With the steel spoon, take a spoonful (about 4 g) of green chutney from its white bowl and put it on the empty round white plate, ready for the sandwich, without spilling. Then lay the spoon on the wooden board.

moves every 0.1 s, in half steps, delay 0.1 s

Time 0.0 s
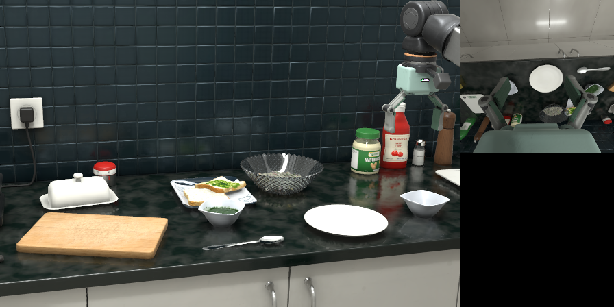C516 R595580589500600500404500474096e606531568

hold
B500503500
B500512500
B500524500
B500536500
B499546500
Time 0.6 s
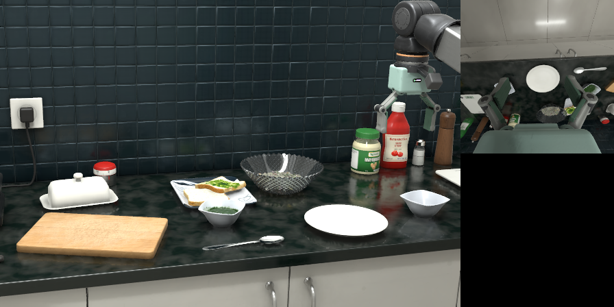C516 R586580587500600500404500474096e597532566

B499554499
B500560499
B500564500
B499566500
B499565500
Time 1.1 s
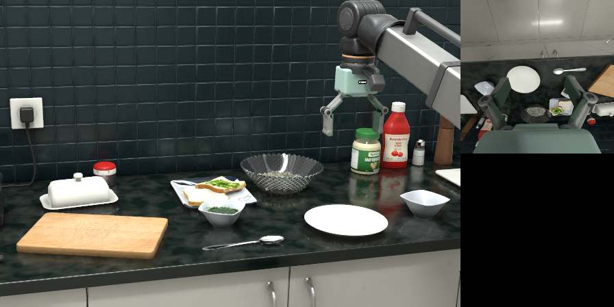C516 R555580578500600500404500474096e566532557

B500562499
B500558499
B499551500
B499542500
B500532500
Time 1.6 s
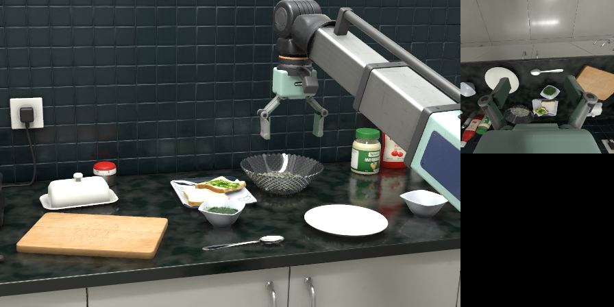C516 R526580570500600500403500474096e538531549

B500520500
B500509500
hold
hold
hold
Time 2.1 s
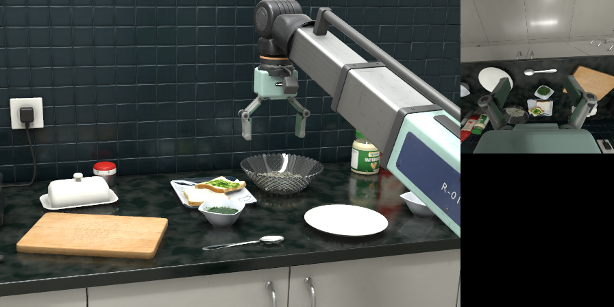C516 R522580569500600500403500474096e533531548

hold
hold
R492506509500510500460
R484514515500520500460
R473524527500532500460
R464532534500540500500
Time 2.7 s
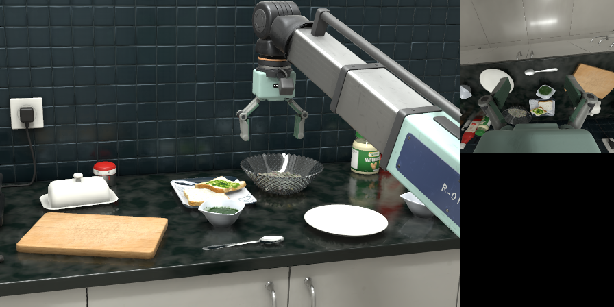C516 R520582571500600500402500483096e531533550

R462538539500546500500
R460544540500548500500
R462546539500550500460
R461550537500550500477
R463552536500550500500
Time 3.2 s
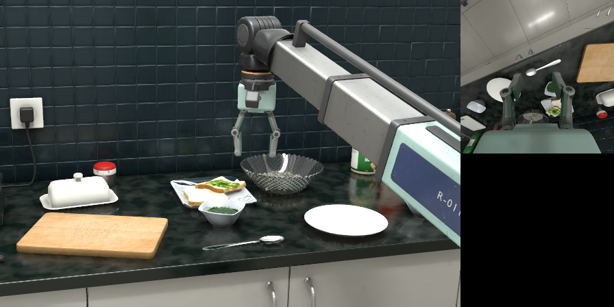C516 R512590578500600500401500513056e525538556

R463554536501548502500
R464558534501548502500
R466560533500548500500
R468562533500550500500
R468564533502550499500
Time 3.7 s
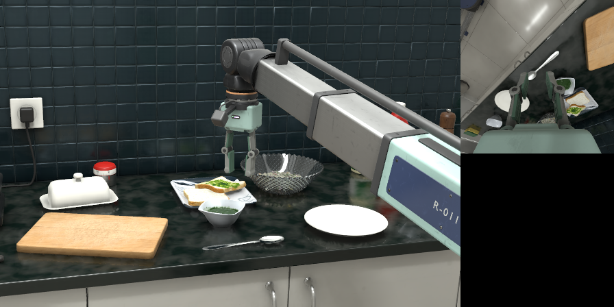C516 R504603586500600499413500549034e517550565

R470566530502550499500
R471568528500548500500
R473570527500548500500
R474574525500548500500
R477576522500550500500
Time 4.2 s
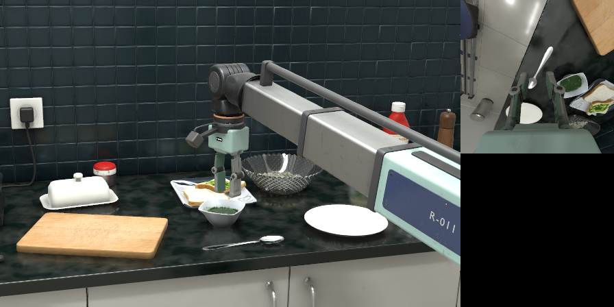C516 R499615591500600500432500574034e512560570

R479578521500550500500
R481580519501550502500
R484582515501548502500
R487582512500540500500
R490576509500532500500
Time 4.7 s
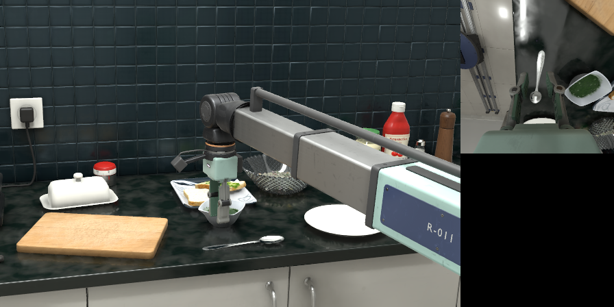C516 R495631595500600500462500592034e508574574

R494568506502520499500
R497556503
R498538501
hold
hold
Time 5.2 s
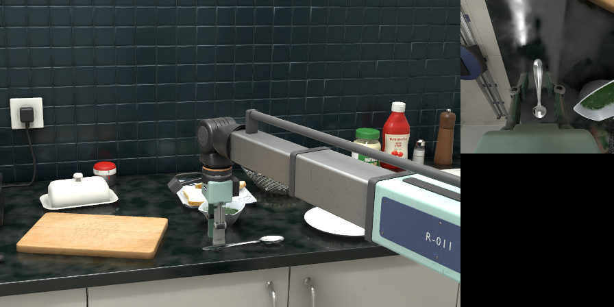C516 R494644596500600500472500596034e507586575

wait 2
R500502500
R498506501
R496510501
R497512503
R498514501
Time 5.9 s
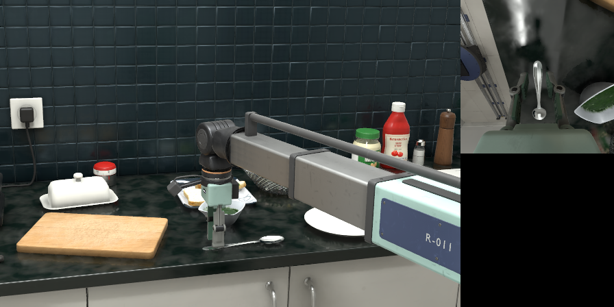C516 R493645596500600500472500596034e506587575

R500514500
R500512500
R500512500
R500512500
R500512500
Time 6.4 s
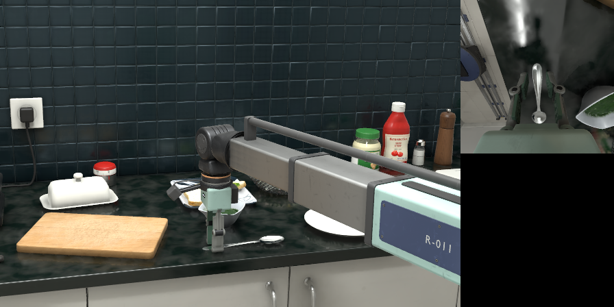C516 R493648596500600500472500596034e506590575

R500500500
hold
hold
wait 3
R500500500500500500467
hold
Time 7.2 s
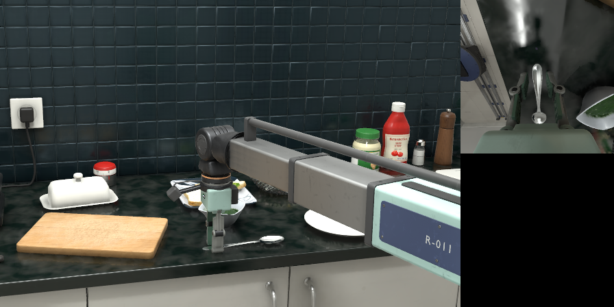C516 R493648596500600500472500596034e506590575

hold
hold
hold
hold
R499474502500502500500
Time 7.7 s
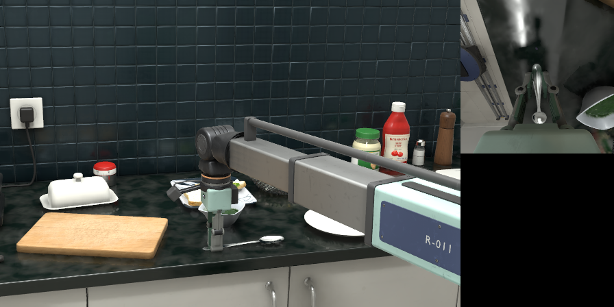C516 R493648596500600500472500596017e506590575

R494444508
R484408517500506500500
R470388532498510501500
R452384548496514507500
R436392564496518516500
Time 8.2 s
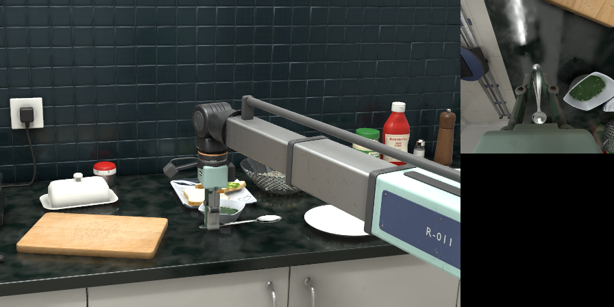C516 R489631601499600500477500597017e503575580

R423410578496518528500
R414424587495520537500
R407444593495518544500
R406460596495518545500
R412480590496516543500
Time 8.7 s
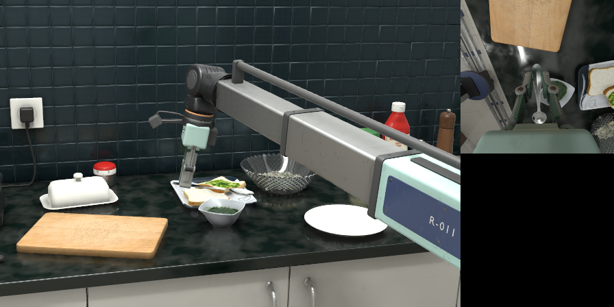C516 R472616618475597497490500599017e499563598

R423496578499516538500
R441506560499512530500
R458510542500510521500
R476508524
hold
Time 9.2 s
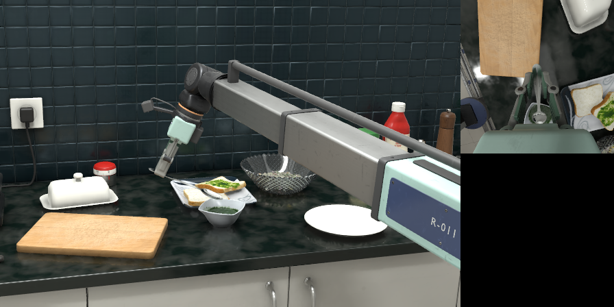C516 R461616630457590499498500600017e497566608

R497502503501500502500
hold
hold
R529496499499498532500
R558492499501498558500
R571502501501500565500
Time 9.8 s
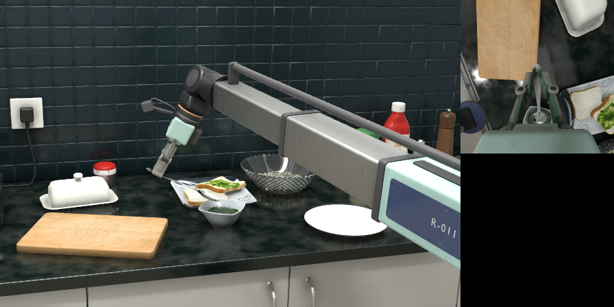C516 R461616630449586499498500600017e506570609

R559514501500500548500
R532530501500500519500
R515538502500500494500
R506538500501500477500
R502534499501500468500
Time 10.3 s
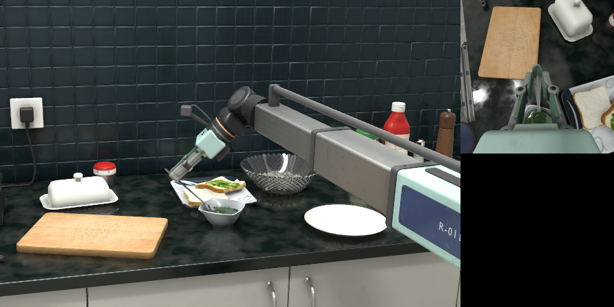C516 R470620631431573499498499600017e519579608

R494534500500500454500
R483536499500500439500
R475536499500500425500
R473532500501500420500
R475516501501500435500
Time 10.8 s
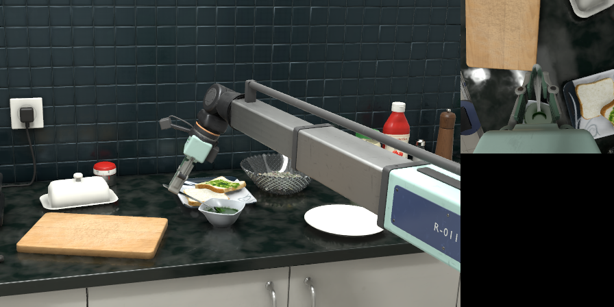C516 R468628630463593499497500600017e497575609

R480498502500502454500
R481488500
R481486500501500489500
R479492498500500494500
R481500500500500494500
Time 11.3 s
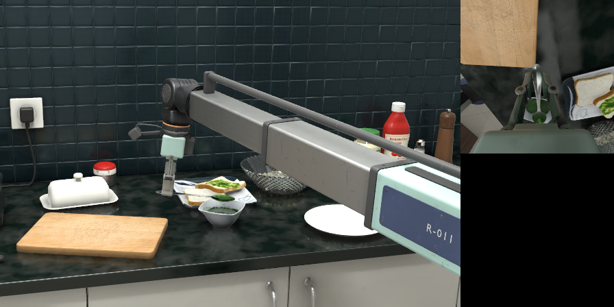C516 R464628630488599500498500600017e483572609

R485516500500500485500
R492532500501500475500
R504540501501500468500
R523540499501500468500
R561526500
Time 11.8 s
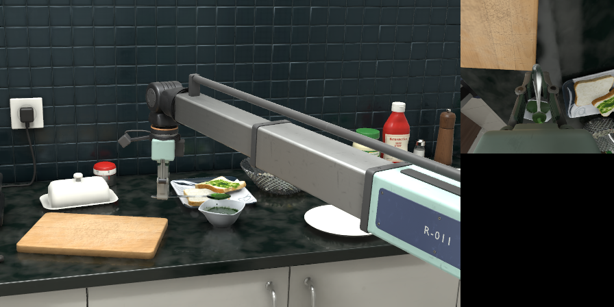C516 R462632630502600500498500600017e474577610

R599510501
R635498503
R655496501499500498500
R664498502
R668500501
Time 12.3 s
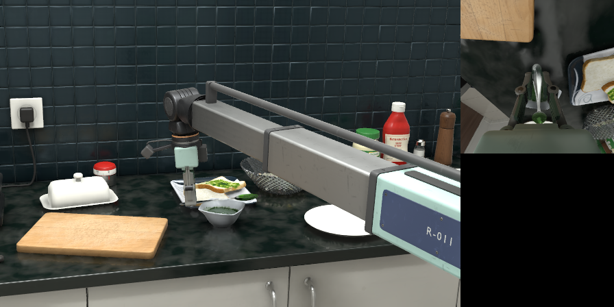C516 R481634631509600500498500600017e489578609

R670500502
R668498501500500500500
R655492501500500508500
R639484501500500521500
R615470500500500542500
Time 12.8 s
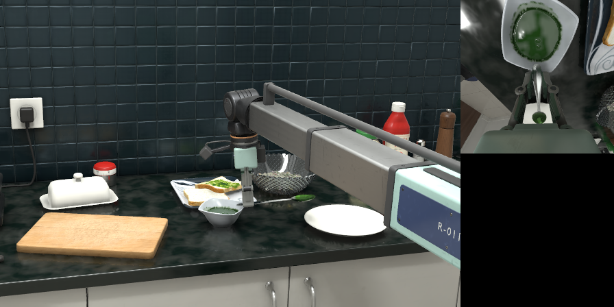C516 R518634631507600500498500600017e527577608

R594456500500500563500
R584436500499500586500
R584420501498500603500
R595408502500500617500
R609406502501500625500
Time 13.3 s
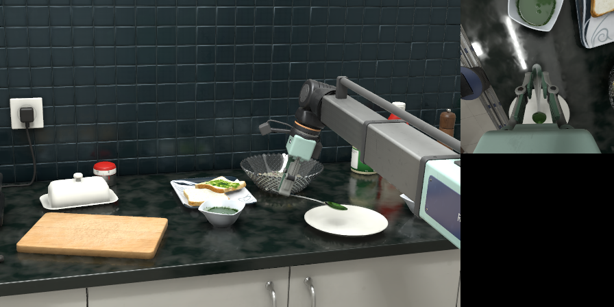C516 R537623631456590499498500600017e572573607

R622414502501502625500
R633428503500500621500
R633448503500500611500
R626466503501500598500
R605482501499500580500
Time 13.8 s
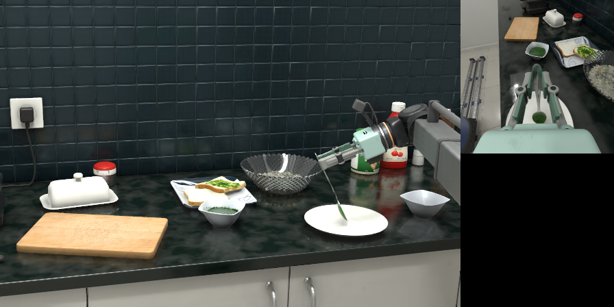C516 R562608631404529499499498600017e618593607

R584494501500500563500
R561500500500500546500
R544504501500500534500
R534504500499500525500
R523504501500500519500
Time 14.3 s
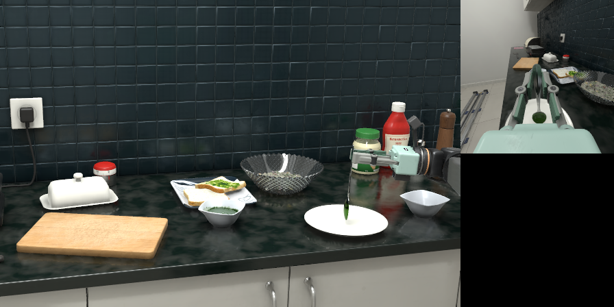C516 R577607632401490499500498600017e631610607

R515502500
hold
hold
hold
R487482498500500492500
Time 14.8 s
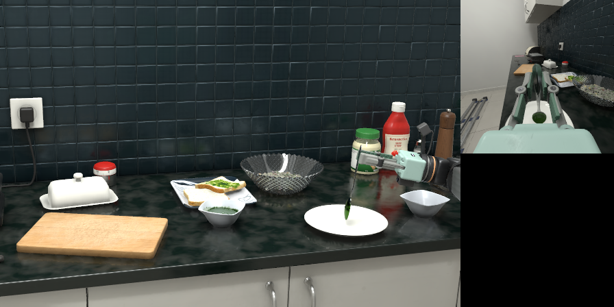C516 R580607632401483499500498600017e632613607

R471462494500500479500
R442446488500500466500
R417442482501500456500
R390454477500498452500
R375466474502494451500
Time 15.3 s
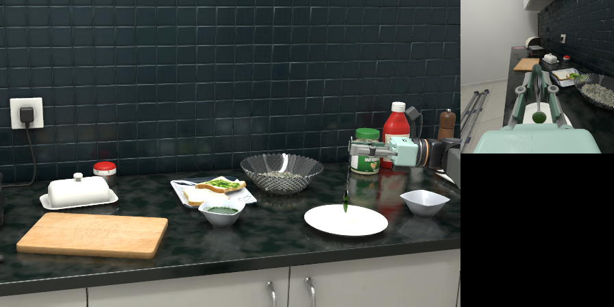C516 R570599630400502499499498600017e622594605

R363482471502492453500
R358494472503492455500
R357504471502492458500
R355512471502492460500
R357518469503492461500
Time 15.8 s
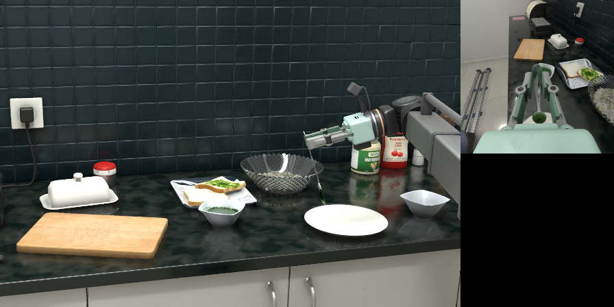C516 R542597624406534494493498600017e593577602

R357524469503490461500
R357526469503490463500
R357528471503492463500
R359530470504492465500
R360534472506492465500
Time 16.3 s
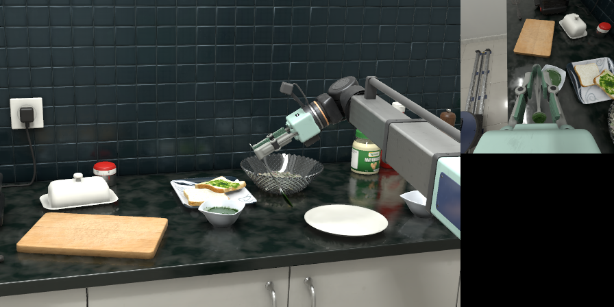C516 R513602618419558489486499599017e560570599

R360536472506492465500
R360536472506490465500
R360536472508490464500
R362538471508490464500
R362540471507490462500
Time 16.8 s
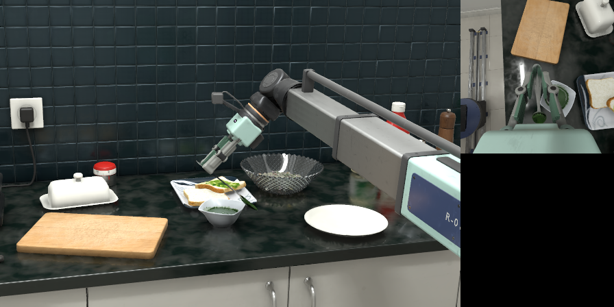C516 R484609612437577488480499598017e526568596

R362540471509490462500
R362542471509490462500
R363544471510490459500
R364544473512490457500
R367546474513490454500
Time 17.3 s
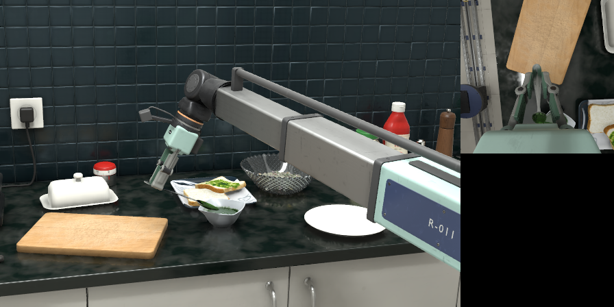C516 R456618606461592489473500596017e487568591

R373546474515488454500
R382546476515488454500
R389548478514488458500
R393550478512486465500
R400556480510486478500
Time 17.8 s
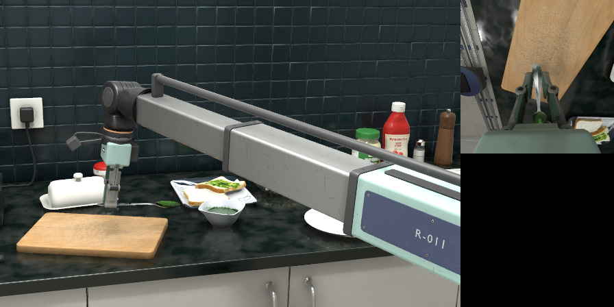C516 R431628601493600497465500594017e448573584

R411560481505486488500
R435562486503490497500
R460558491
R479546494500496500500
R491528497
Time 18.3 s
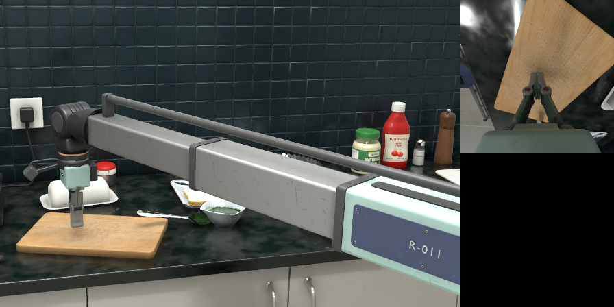C516 R416640598500600500458500591000e434583581

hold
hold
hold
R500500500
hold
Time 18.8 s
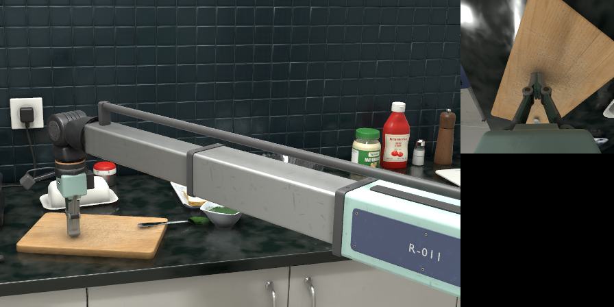C516 R415642598500600500457500590000e433585581

R504498501500500500534
R519486509500498500500
R541476517500496500500
R567468528500494500500
R586470536500492500500
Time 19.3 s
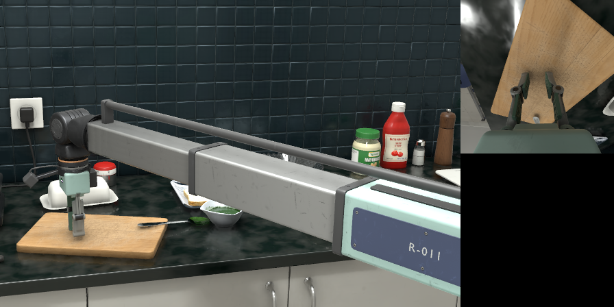C516 R419640600500600500456500590034e438582583

R600478540500490500500
R606486545500490500500
R608494544500490500500
R606500545500490500500
R598508539
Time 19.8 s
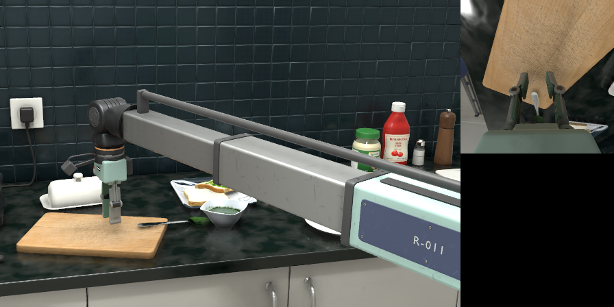C516 R437636607500600500451500587034e453580588

R583514533
R562518525
R541518519
R522514510
R512508505
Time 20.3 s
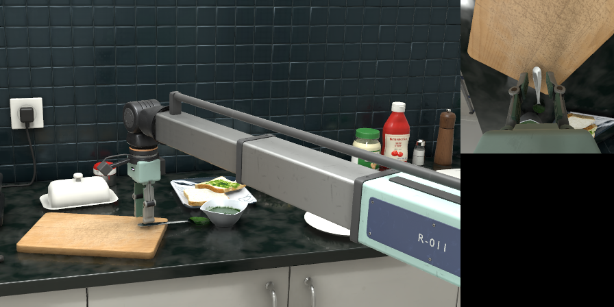C516 R453639614500600500448500585034e468582594

hold
hold
R500500500
hold
R500502500
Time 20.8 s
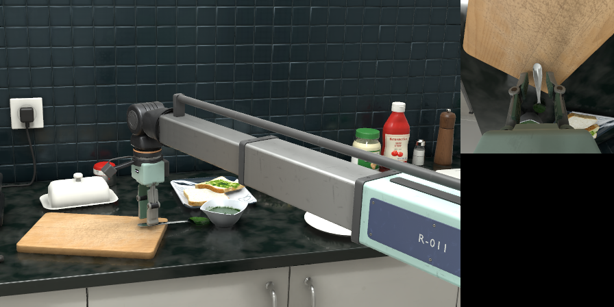C516 R455640614500600500448500585034e469583594

R500508500
R502512501500498500500
R502514501
R502512499
R500512500
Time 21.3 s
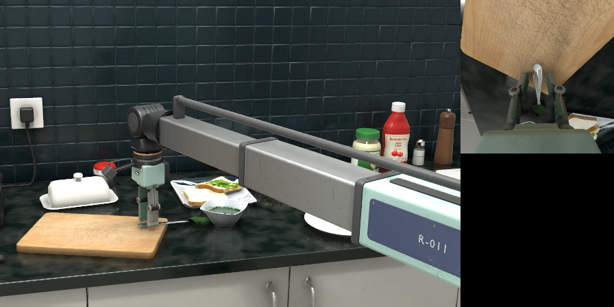C516 R455641615500600500447500585034e470584595

R500512500
R500512500
R500512500
hold
R500500500
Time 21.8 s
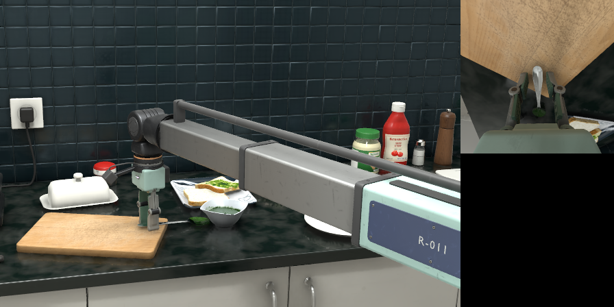C516 R455643614500600500447500585034e470586594

hold
hold
hold
hold
hold
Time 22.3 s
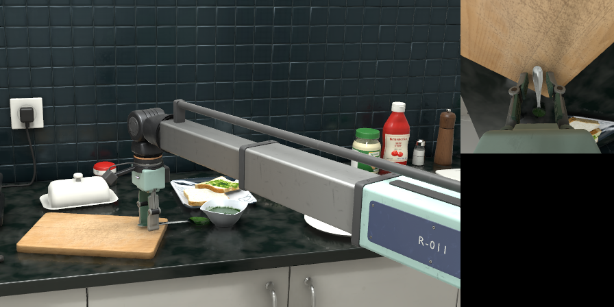C516 R455643614500600500447500585034e470586594

R500500500500500500466
hold
hold
hold
hold
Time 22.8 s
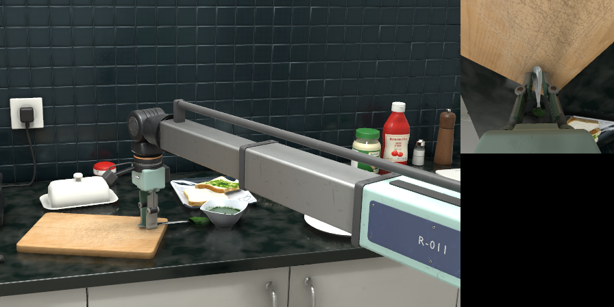C516 R455643614500600500447500585017e470586594

hold
hold
hold
R490496501
R477490501
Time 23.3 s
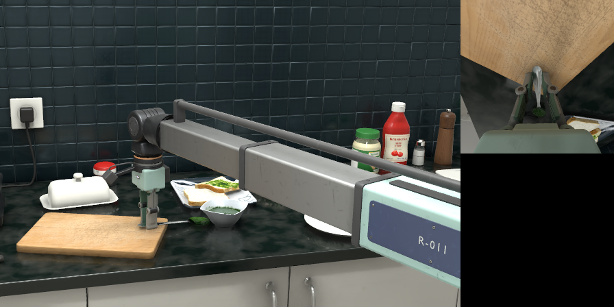C516 R455643614500600500447500585017e470586594

R465482500503500497500
R458476500506500492500
R463464503509502487500
R473452506511506482500
R493448512511512480500
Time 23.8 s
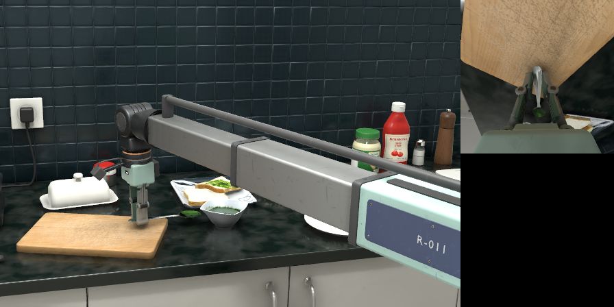C516 R449639615503600502447500585017e462583594

R516452518511518482500
R547468523508524485500
R572482524505526490500
R584496522502526493500
R582502521501524496500
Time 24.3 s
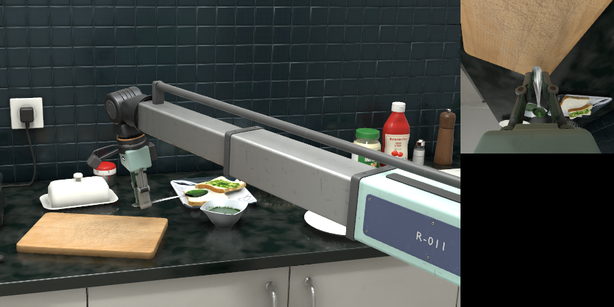C516 R455631619516598507460500592017e463576595

R563504514501518498500
R543502510501512498500
R525500505
hold
R502500499500502500500
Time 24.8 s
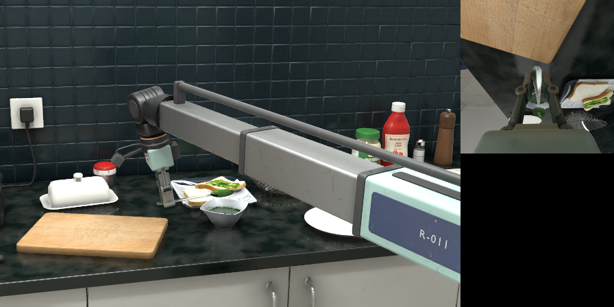C516 R465631621518598506470500595017e470576598

hold
hold
R500500500
R498484499495498512500
R492458494489496533500
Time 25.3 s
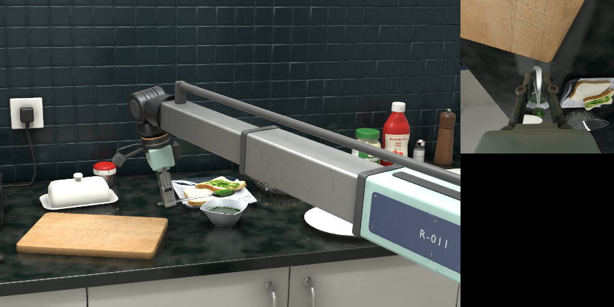C516 R466631621518598506471500596017e470576598

R493436492482496556500
R500428492476494572500
R511438496473494582500
R523456501473494582500
R531480505476496570500
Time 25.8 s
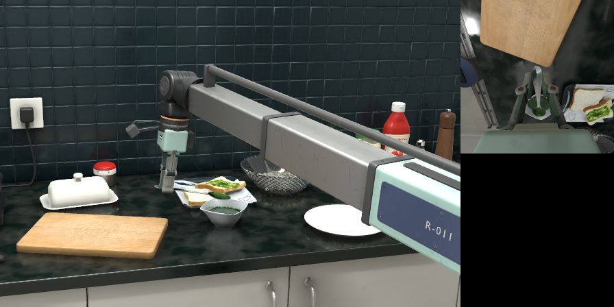C516 R465621620483598494467500595017e488567602

R532506509482498551500
R528526508
R519536507497500505500
R512536505503500491500
R507532504507500481500
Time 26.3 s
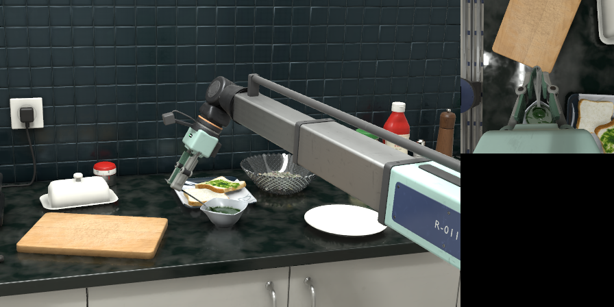C516 R471622621452586482466500594017e509574608

R500534500514500464500
R491542497523500439500
R481548491531500417500
R476550491535500403500
R479538492532500413500
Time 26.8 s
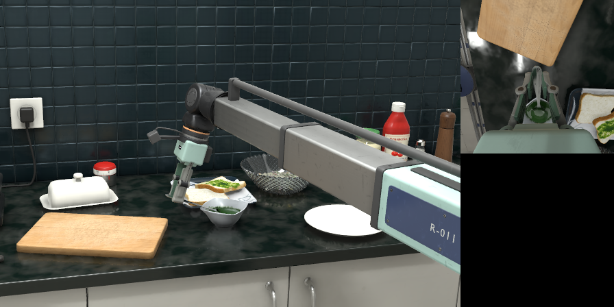C516 R470630621479598492466500594017e494575604

R484518495525500438500
R489504497514500464500
hold
hold
hold
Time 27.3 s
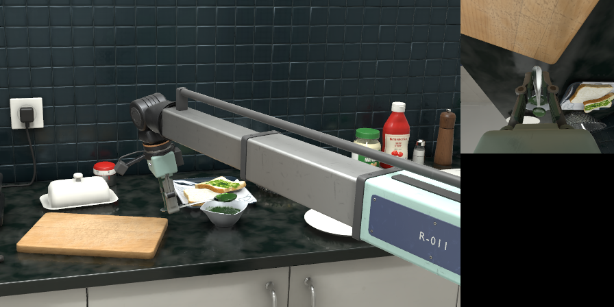C516 R467635620520598508466500594017e470579595

R500498500
hold
hold
hold
hold
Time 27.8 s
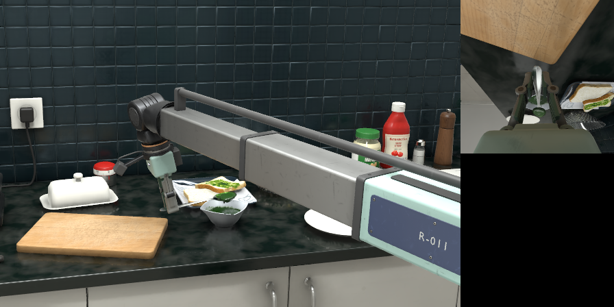C516 R467635620521597508466500594017e470579595

hold
hold
hold
hold
hold
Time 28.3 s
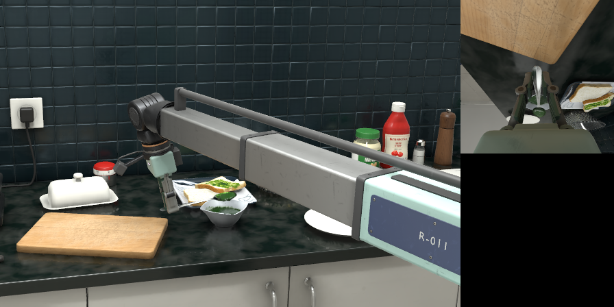C516 R467635620521597508466500594017e470579595

hold
hold
hold
hold
hold
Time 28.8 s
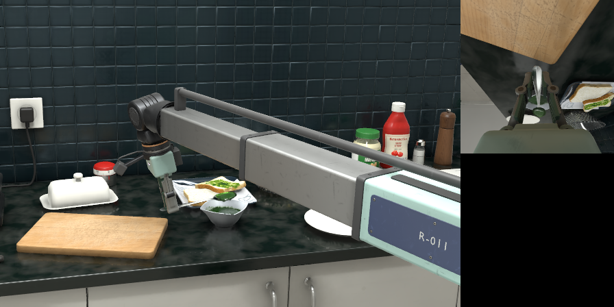C516 R467635620521597508466500594017e470579595

hold
hold
hold
hold
hold
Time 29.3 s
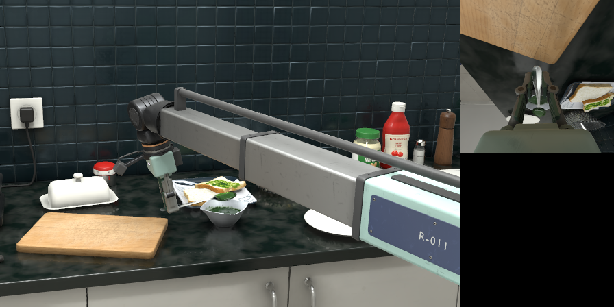C516 R467635620521597508466500594017e470579595

hold
hold
hold
hold
hold
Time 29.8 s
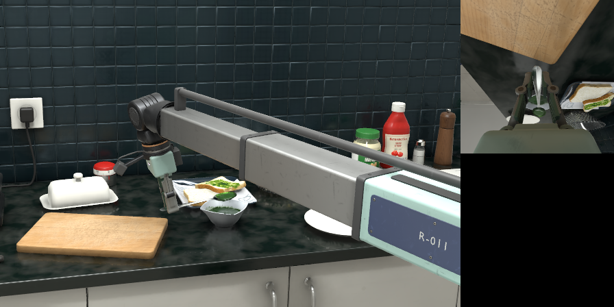C516 R467635620521597508466500594017e470579595

hold
R521490500499502504500
R545480503497504509500
R579476505497506511500
R605480508497508509500
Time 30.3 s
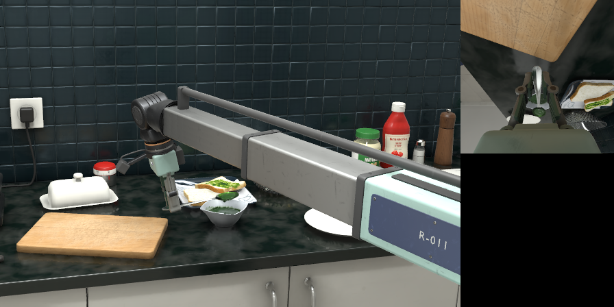C516 R471633620518598507467500594017e477577596

R631492510499510502500
R648504511501510496500
R658510510501512491500
R660514510501512491500
R654514509502512493500
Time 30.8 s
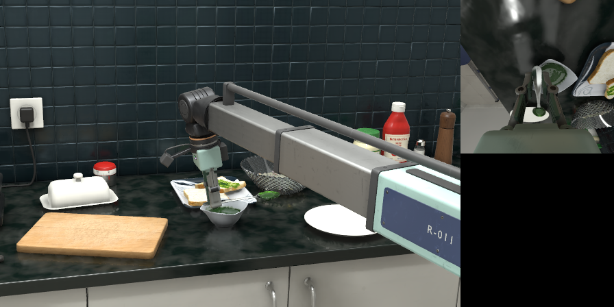C516 R495632622517598505473500596017e498577597

R645512510501510498500
R629504511499510509500
R614492509495508525500
R595474509491508547500
R581456506487506567500
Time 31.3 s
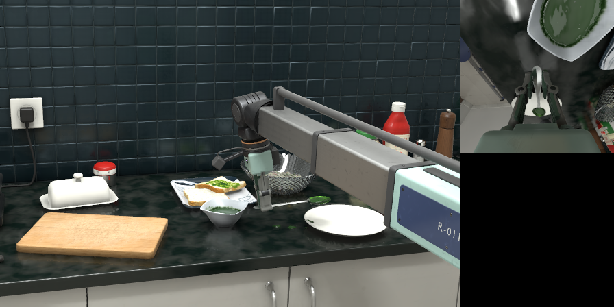C516 R524634624515599503480500598017e525578599

R576436508484504584500
R576420510482502598500
R584412514482500604500
R593410517481500608500
R605420520480500606500
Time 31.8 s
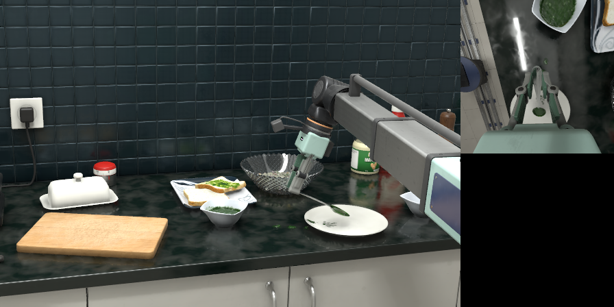C516 R542620626453588491483500598017e578572607

R611432522482500604500
R616446523484500597500
R615460521484500591500
R606474520487500579500
R593488517488500571500
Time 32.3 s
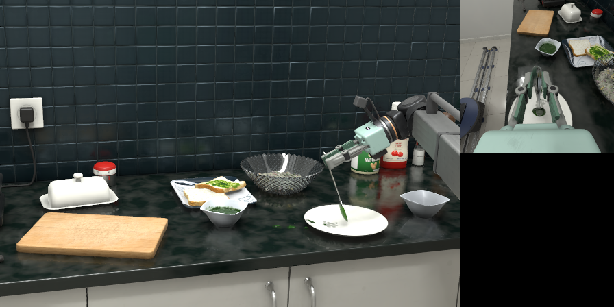C516 R564608630408536484483500599017e618589615

R576498515490500555500
R558502512492500542500
R540504507494498529500
R526502504496498520500
hold
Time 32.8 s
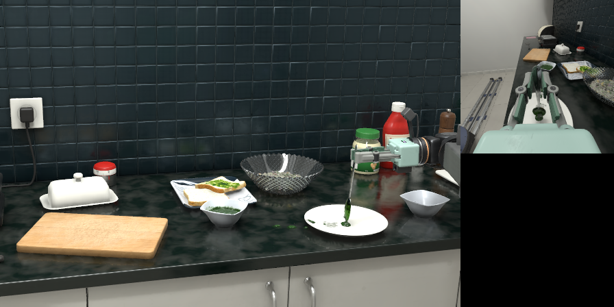C516 R578607633402502482482500598017e631604618

hold
R500500500501500502500
hold
hold
hold
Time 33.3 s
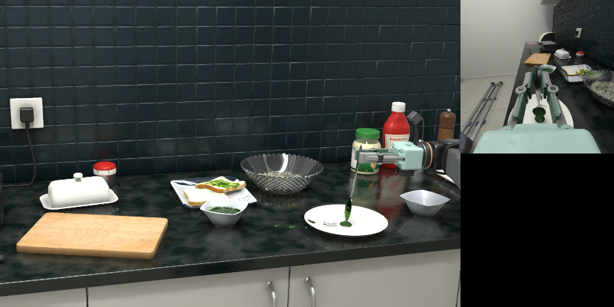C516 R579607633402498482482500598017e631605619

R498496499499500498500
R487482498501500491500
R471462494504500480500
R444448488507500467500
R419444481508500458500
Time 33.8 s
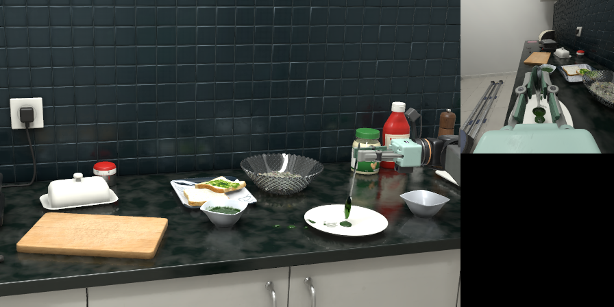C516 R576604632402505482482500598017e627596618

R394454474509498453500
R374466472509496453500
R365484468509494455500
R360496467510492457500
R358506468510490459500
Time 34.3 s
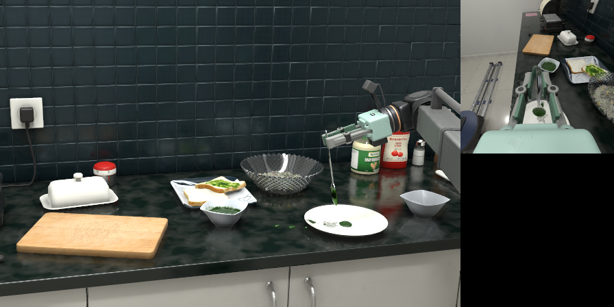C516 R556596628408534481480501598017e608578614

R358512468509490460500
R358518468509492462500
R358522468510492464500
R358526468510492465500
R361528469511492467500
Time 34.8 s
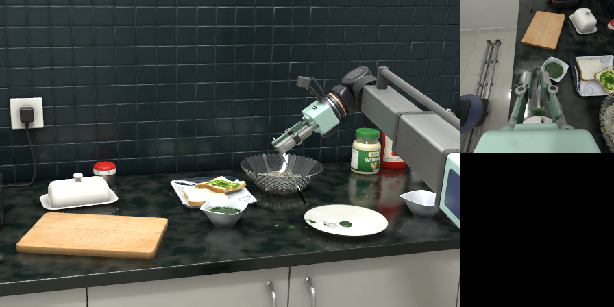C516 R524599621424561479473501596017e568566608

R361530469511492467500
R361532469511492467500
R361536469513492467500
R361536469513490467500
R363538469512490465500
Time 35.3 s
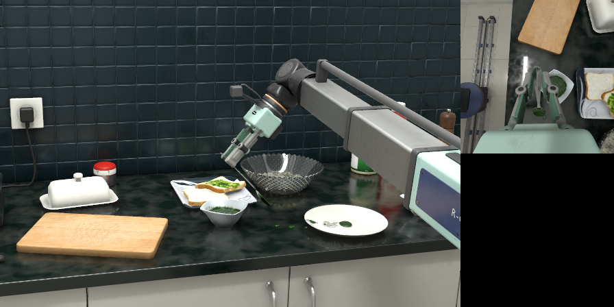C516 R496606614442579480468500595017e533563602

R363538469512490465500
R363540469514492464500
R363540469515490466500
R363542469516490464500
R363544471518490463500
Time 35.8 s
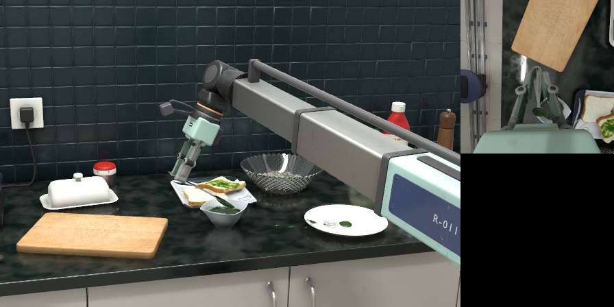C516 R468614608464592485461500592017e496564594

R365544470519490461500
R368544471521488458500
R375544474523488458500
R381546474523488458500
R388548476522488462500
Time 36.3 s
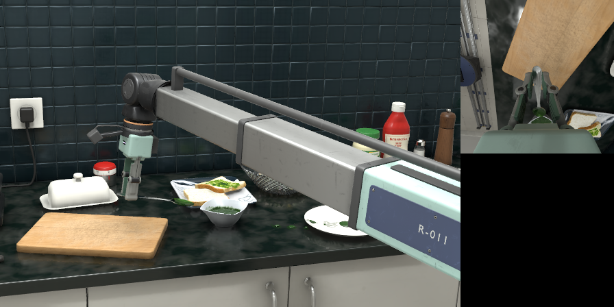C516 R441623602493600497454500589017e457569584

R392550476519486467500
R401556478513486479500
R411560481507486489500
R435562486503490497500
R460558491500494500500
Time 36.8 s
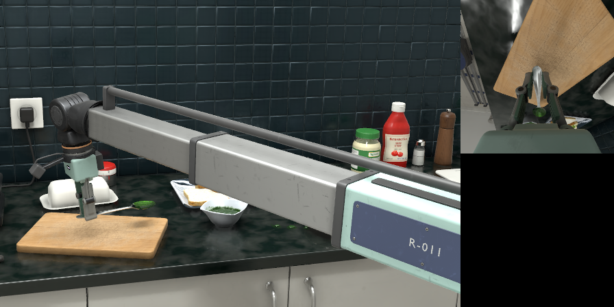C516 R420635598511599507446500584017e431580576

R479546494
R491534497
hold
hold
hold
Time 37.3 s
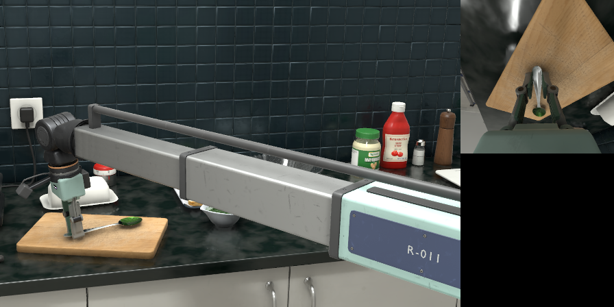C516 R416643597510599507444500583017e429586576

hold
hold
hold
hold
R500500500500500500518
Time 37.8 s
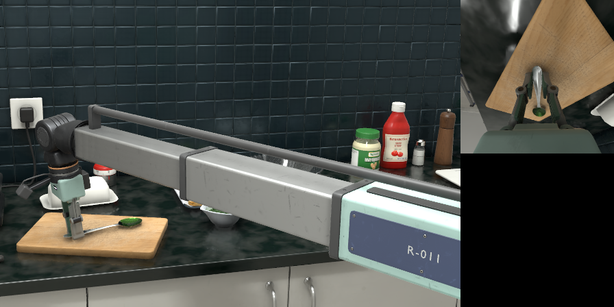C516 R416643597510599507444500583017e429586576

hold
hold
hold
R500498500500500500504
R500482500
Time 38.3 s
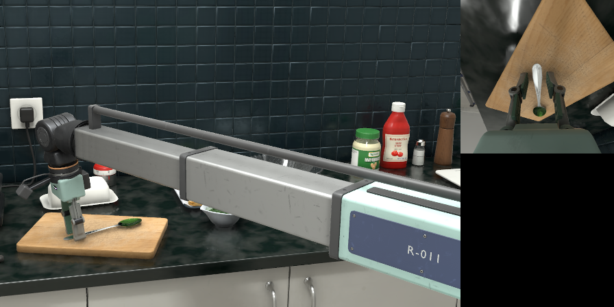C516 R416643597510599507444500583035e429586576

R500460500500500500529
R500428500
R502398499500500500540
R500384500500500500528
R500380500
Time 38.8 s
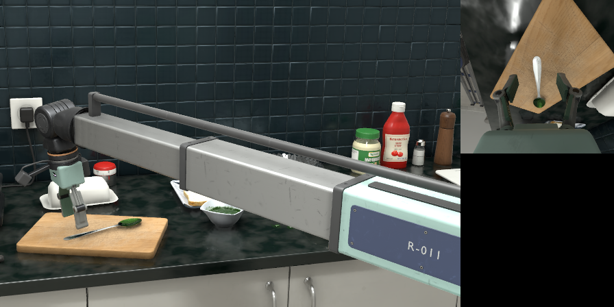C516 R416633597510599507444500583079e429577576

R500400500
R500422500
R500452500
hold
hold
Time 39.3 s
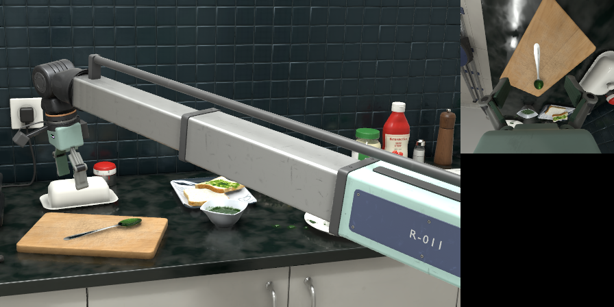C516 R416613597510599507444500583096e429559576

hold
hold
hold
hold
hold
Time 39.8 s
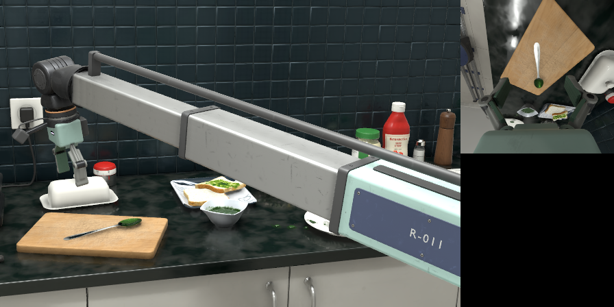C516 R416613597510599507444500583096e429559576

hold
hold
hold
hold
hold
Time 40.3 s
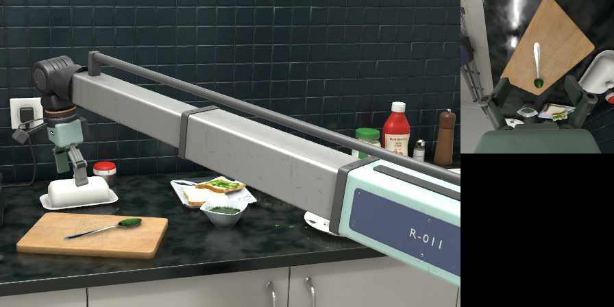C516 R416613597510599507444500583096e429559576

hold
hold
hold
hold
hold
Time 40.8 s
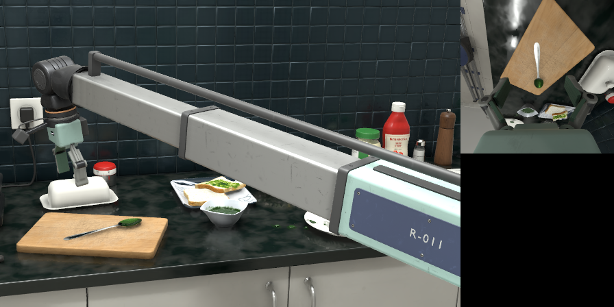C516 R416613597510599507444500583096e429559576

done
